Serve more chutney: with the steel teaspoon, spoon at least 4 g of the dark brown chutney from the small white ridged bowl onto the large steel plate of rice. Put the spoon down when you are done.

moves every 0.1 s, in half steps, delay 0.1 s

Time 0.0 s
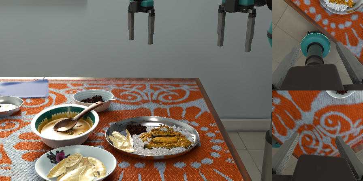C519 R503592644500600501428500569080e548530694 L570580568500600499427501568080e623531529

hold
Re499516504
Re495532503
Re495544506
R500500500e493540502
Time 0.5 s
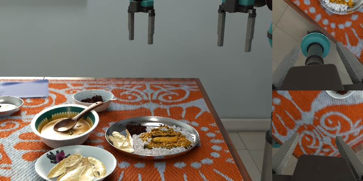C519 R503592644500600500428500569080e548533695 L570580568500600499427501568080e623531529

Re496530502
hold
Re494518498
R500500500
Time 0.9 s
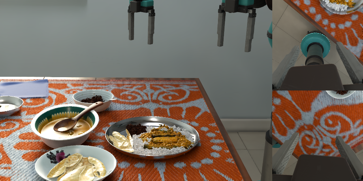C519 R503592644500600500428500569080e547540695 L570580568500600499427501568080e623531529

Re496512499
R500500500
Re497510500
hold
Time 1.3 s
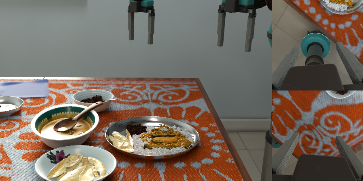C519 R503592644500600500428500569080e546543695 L570580568500600499427501568080e623531529

hold
R500498500
Re497502500
Re497504500
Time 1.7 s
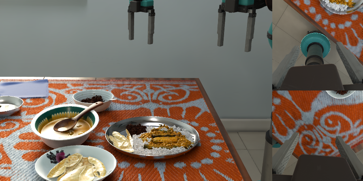C519 R503592644500600500428500569080e546544695 L570580568500600499427501568080e623531529

Re497504500
hold
Re497500500
Re497502500
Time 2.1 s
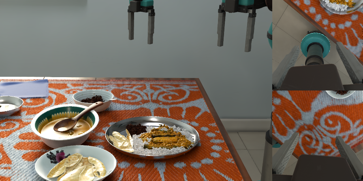C519 R503592644500600500428500569080e546544695 L570580568500600499427501568080e623531529

Re497502500
R497506497502498504460e497502497
R489526482508492515460e492510491
R483548467515488526460e484514481
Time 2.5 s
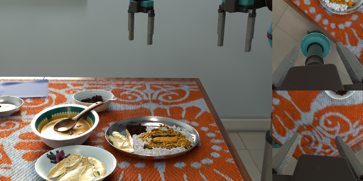C519 R503593643497600502427497568073e546545694 L570580568500600499427501568080e623531529

R478560458518486531460e478520473
R477562454521486534500e472506462 Le502498501
R475562449523484535500e466504450 Le499500502
R468568439527480545500e456510428
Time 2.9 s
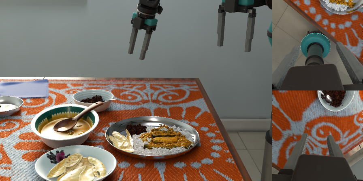C519 R499604636478597513424475560037e542548689 L570580568500600499427501568080e623531529

R466576429536478550500
R468568427538478551500
R478558436533484541500
R484554444531486537500e477538388
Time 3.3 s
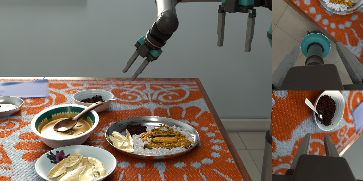C519 R492618621445579529432438539029e533552671 L570580568500600499427501568080e623531529

R486546446531486535500
R488538447528488532500
R492532451526492528500
R495526456522494524500
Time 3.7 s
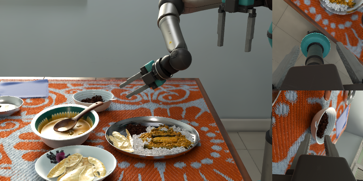C519 R489628609425554539448416517029e530561647 L570580568500600499427501568080e623531529

R498514475512496513500
R501504493
hold
hold
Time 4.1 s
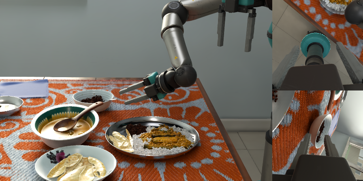C519 R489630605420544541455411509029e532567636 L570580568500600499427501568080e623531529

R485506508
R469510518498498499500
R466514521
R472514518
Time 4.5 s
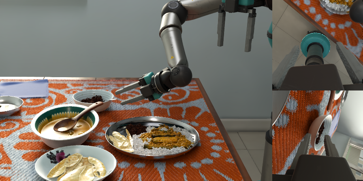C519 R484631607420545540455411509029e532567638 L570580568500600499427501568080e623531529

R477512512
R481510510
R489506506
hold
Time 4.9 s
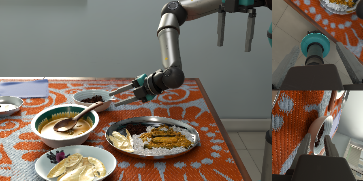C519 R480634610420545540455411509029e532567640 L570580568500600499427501568080e623531529

hold
R500500500500500500471
hold
hold
hold
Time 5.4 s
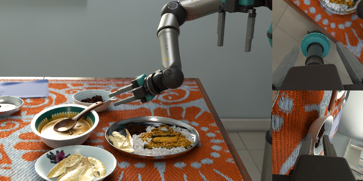C519 R479634610420545540454411509018e532568640 L570580568500600499427501568080e623531529

hold
hold
hold
hold
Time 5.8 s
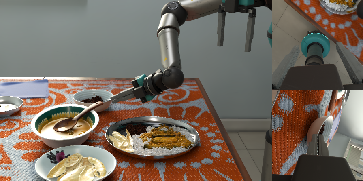C519 R480634610420545540454411509001e532568640 L570580568500600499427501568080e623531529

hold
hold
R500486500
R503474500497498500500e492478512
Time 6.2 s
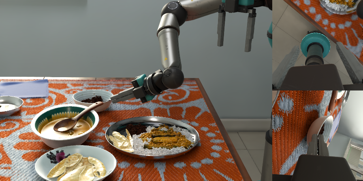C519 R480634610420545540454411509001e532568640 L570580568500600499427501568080e623531529

R509470502494490498500
R513472506490480497500
R518476510487470497500
R522482514484464494500
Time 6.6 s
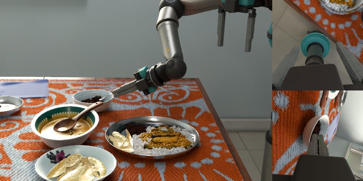C519 R481628610418548532453412509001e530562647 L570580568500600499427501568080e623531529

R523484517482460493500
R523484520482460493500
R520486520481460494500
R516488522481460494500
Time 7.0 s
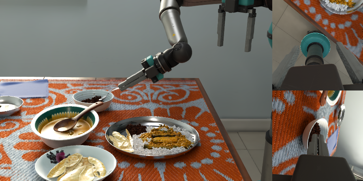C519 R486624614416554501446416506001e533556670 L570580568500600499427501568080e623531529

R512488523481460494500
R509488523482460493500
R507492522484462494500
R504494520485468495500
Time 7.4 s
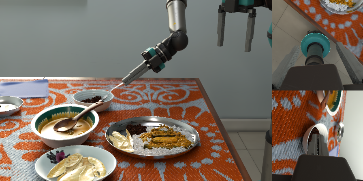C519 R488622619423555469442419500001e545552693 L570580568500600499427501568080e623531529

R502498513491482498500
R502498504
R501500498
hold
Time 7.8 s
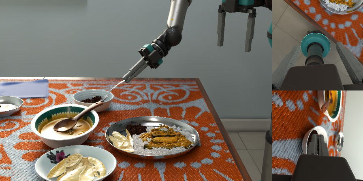C519 R489621622429554454441419496001e551550701 L570580568500600499427501568080e623531529

R500504500
R500514506
R501526511502502501500
R498532511500502506500
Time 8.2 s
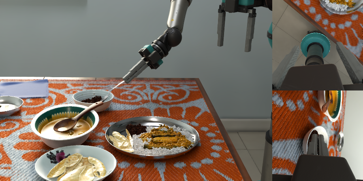C519 R489622622429554454441419497001e551550700 L570580568500600499427501568080e623531529

R492534506501502511500
R489530504501500517500
R485526503501500520500
R482520503501500520500
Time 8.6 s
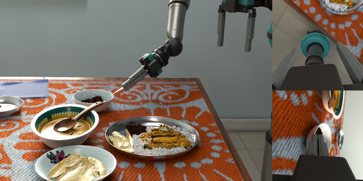C519 R488629624425548455448415496001e547552696 L570580568500600499427501568080e623531529

R479516500501500517500
R476512500501500511500
R475508502501500508500
R473504503501502508500e496514489
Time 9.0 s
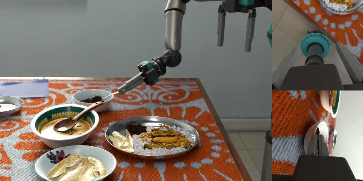C519 R483632624419538455459409496001e542555689 L570580568500600499427501568080e623531529

R475504502502502507500
R480502501501500508500
R484498500500500513500
R487498502501500514500
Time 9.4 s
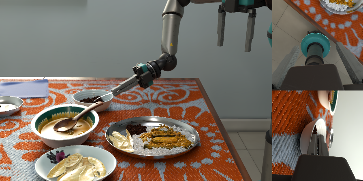C519 R478633624417533455465406495001e541558687 L570580568500600499427501568080e623531529

R492498501501500514500
R494496500501500514500
R496492502500500513500
R500486500498500511500
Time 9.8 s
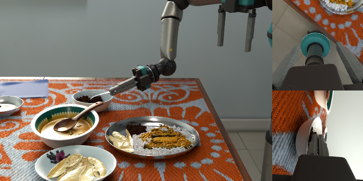C519 R476632625414525456475403495001e540560684 L570580568500600499427501568080e623531529

R504484501498502509500
R511480499498502506500
R514478499498500506500
R517478499497500510500
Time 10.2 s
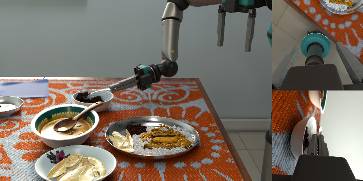C519 R477629625412518456481402496001e540560684 L570580568500600499427501568080e623531529

R517484499497500513500
R517492499497500521500
R516500500498500527500
R511504499498502530500
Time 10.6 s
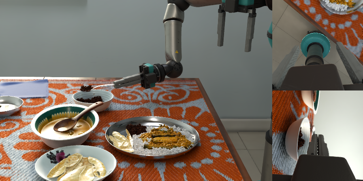C519 R481625624411508456492400498001e540562683 L570580568500600499427501568080e623531529

R508506499498502527500
R506504500498500517500
Re496508486
hold
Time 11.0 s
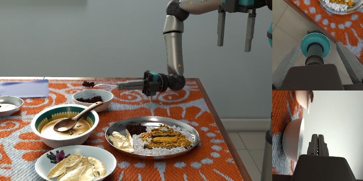C519 R483626624411491456511401500001e539570677 L570580568500600499427501568080e623531529

hold
hold
hold
hold
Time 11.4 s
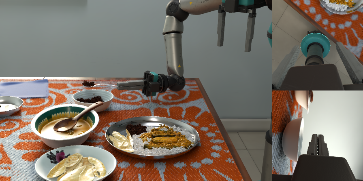C519 R483626624411490456511401500001e538570676 L570580568500600499427501568080e623531529

R503500497
R516500490500494500500
R533500481498488499500e507500514
R544498477500484497500
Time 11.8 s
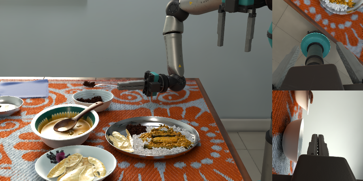C519 R484626623412491454511401500001e538570676 L570580568500600499427501568080e623531529

R548498472501482498500
R550498469500480500500
R554500468498480499500
R554500468498480499500
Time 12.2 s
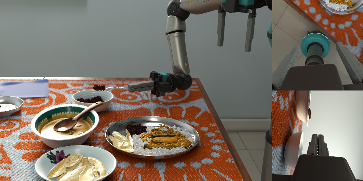C519 R494626617418492443509400501001e539570679 L570580568500600499427501568080e623531529

R554498465500480500500
R551498465501480498500
R550498466500480497500
R550498466498478499500
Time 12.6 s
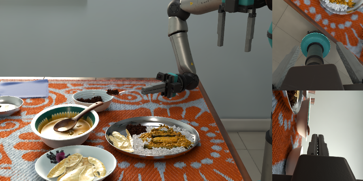C519 R506626610427493432508400502001e540570679 L570580568500600499427501568080e623531529

R550500466500478500500
R550500466501478498500
R548500465500480497500
R546498465500480497500
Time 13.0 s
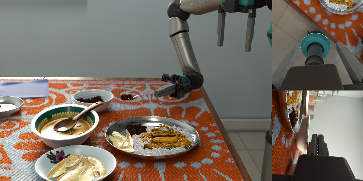C519 R517626602439494421506400503001e540571679 L570580568500600499427501568080e623531529

R544498467500480497500
R539496470504482493500
R532494472508486488500
R518490479513490479500
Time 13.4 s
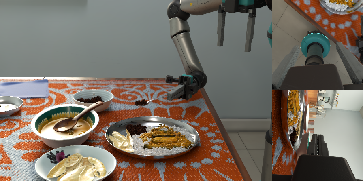C519 R526626595451497413502400503001e539570678 L570580568500600499427501568080e623531529

R507486482519492472500
R496484486524496466500
R489484488527498463500
R486484488524498463500
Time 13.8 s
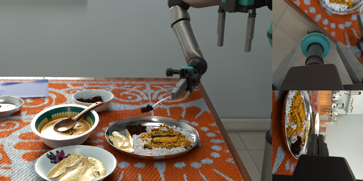C519 R528623591457518412482402489001e541561685 L570580568500600499427501568080e623531529

R486484488523498467500
R485486490520498470500
R488488490515498476500
R487490491513500482500
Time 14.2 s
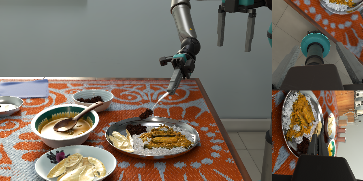C519 R525620588465543417458413473001e544553692 L570580568500600499427501568080e623531529

R487490491512500484500
R487490491512500484500
R487490491512502484500
R487490491510502485500
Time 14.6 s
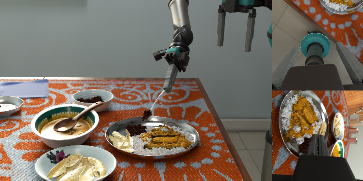C519 R522617587472555421447423465001e544552692 L570580568500600499427501568080e623531529

R485492490512500484500
R482492490513500482500
R481492489514500480500
R484492488514500480500
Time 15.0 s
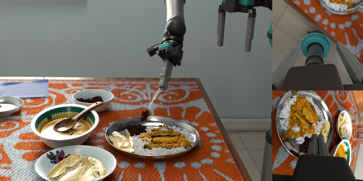C519 R518615584479565427438433459001e542551689 L570580568500600499427501568080e623531529

R484490488514500480500
R475490483519500474500
R461492477526502464500
R458492472530502459500
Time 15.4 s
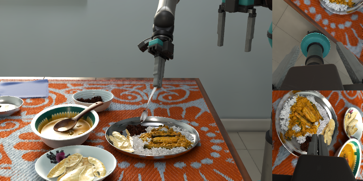C519 R514613582491575435428450452001e537549682 L570580568500600499427501568080e623531529

R461494472528500461500
R470494477520500470500e474492414
R486498488509500484500e488494456
R496500499
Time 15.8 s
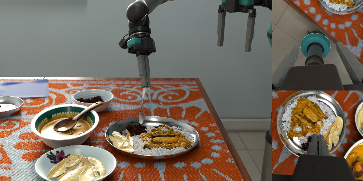C519 R506611575514586450418482445001e530547663 L570580568500600499427501568080e623531529

hold
hold
hold
hold
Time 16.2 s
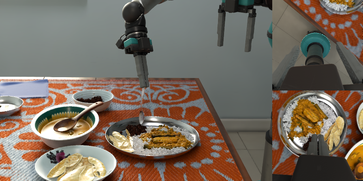C519 R506611575516586451418484445001e530547662 L570580568500600499427501568080e623531529

hold
hold
hold
hold
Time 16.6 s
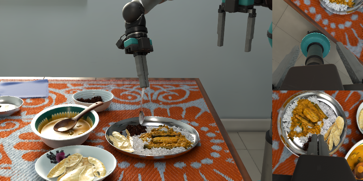C519 R506611575516586451418484445001e530547662 L570580568500600499427501568080e623531529

hold
R495490515499504507500
R491482532497510516500
R487484552495514527500
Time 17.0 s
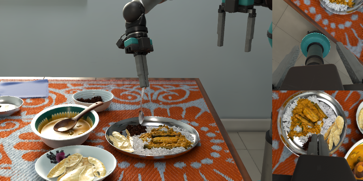C519 R505611576513586451418482446001e530547664 L570580568500600499427501568080e623531529

R484494568493518536500
R481502574490520542500
R480508575489520543500
R477512570490520542500
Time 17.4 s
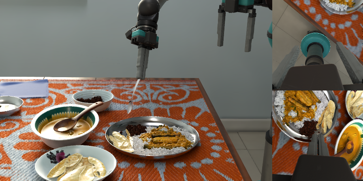C519 R502609590484583447419458459001e538547683 L570580568500600499427501568080e623531529

R478516565490520539500
R478516560490518539500
R477518554493516536500
R477518549493516533500
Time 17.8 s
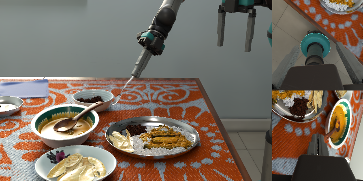C519 R497612605452569446431432474001e548549697 L570580568500600499427501568080e623531529

R475522547493518533500e518514516
R472522547493518533500
R468524546493516533500
R467532545494516532500
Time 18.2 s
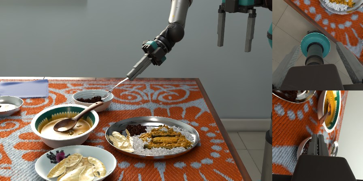C519 R492617616430552450447416486001e552552701 L570580568500600499427501568080e623531529

R470540541494516529500
R481544526495510522500
R491546511497504510500
R497540503499502504500e476516461
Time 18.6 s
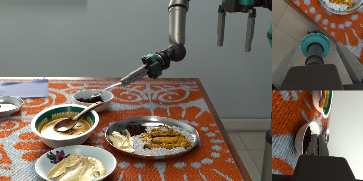C519 R486625624417533456465406494001e544553693 L570580568500600499427501568080e623531529

R499532502e487518475
R502526501e493514486
R500518500
R500510500
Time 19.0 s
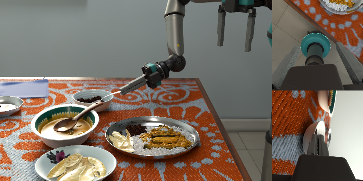C519 R485633624416531456468406495001e540557686 L570580568500600499427501568080e623531529

hold
hold
hold
hold
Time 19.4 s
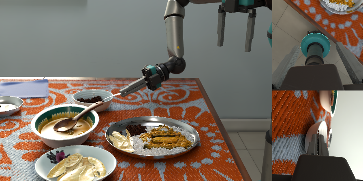C519 R486634624416531456468406495001e540558685 L570580568500600499427501568080e623531529

hold
hold
hold
hold
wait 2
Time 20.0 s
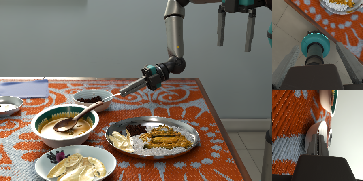C519 R486634624416531456467406495001e540558685 L570580568500600499427501568080e623531529

hold
R500500500498500499523
hold
R500500500500500500500
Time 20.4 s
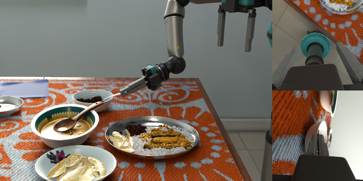C519 R486634624416531456467406495005e540557686 L570580568500600499427501568080e623531529

hold
hold
R513494506
R529488515
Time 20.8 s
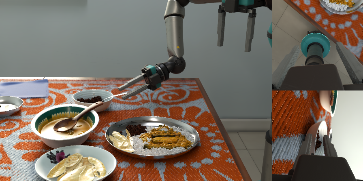C519 R485634624416531456467406495024e540557686 L570580568500600499427501568080e623531529

R540476521
R544466522500500500540
R543452521500500500540
R543440521500500500540e544468556
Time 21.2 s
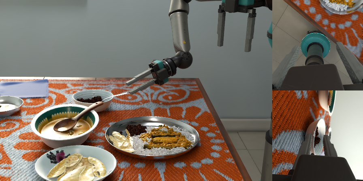C519 R493629629416532456467406495025e545554693 L570580568500600499427501568080e623531529

R540438521499500502540e545462552
R536444520499498502537
R522462511
R509486502500500500500
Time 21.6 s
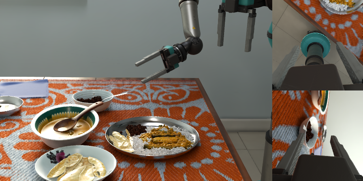C519 R502616633416532456467406495061e555547704 L570580568500600499427501568080e623531529

hold
hold
R499500502
hold
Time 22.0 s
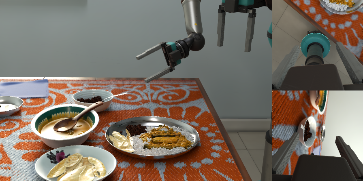C519 R503615634416532456467406495080e556546705 L570580568500600499427501568080e623531529

hold
R500500500
hold
hold
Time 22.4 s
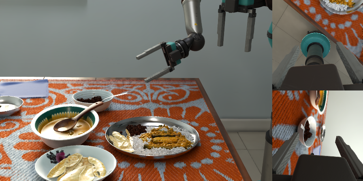C519 R503615634416532456467406495080e556546705 L570580568500600499427501568080e623531529

hold
hold
hold
hold
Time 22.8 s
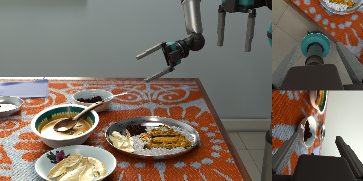C519 R503615634416532456467406495080e556546705 L570580568500600499427501568080e623531529

hold
hold
hold
hold
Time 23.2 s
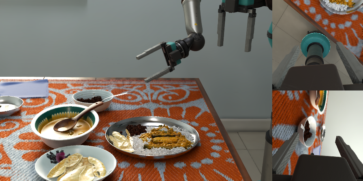C519 R503615634416532456467406495080e556546705 L570580568500600499427501568080e623531529

done
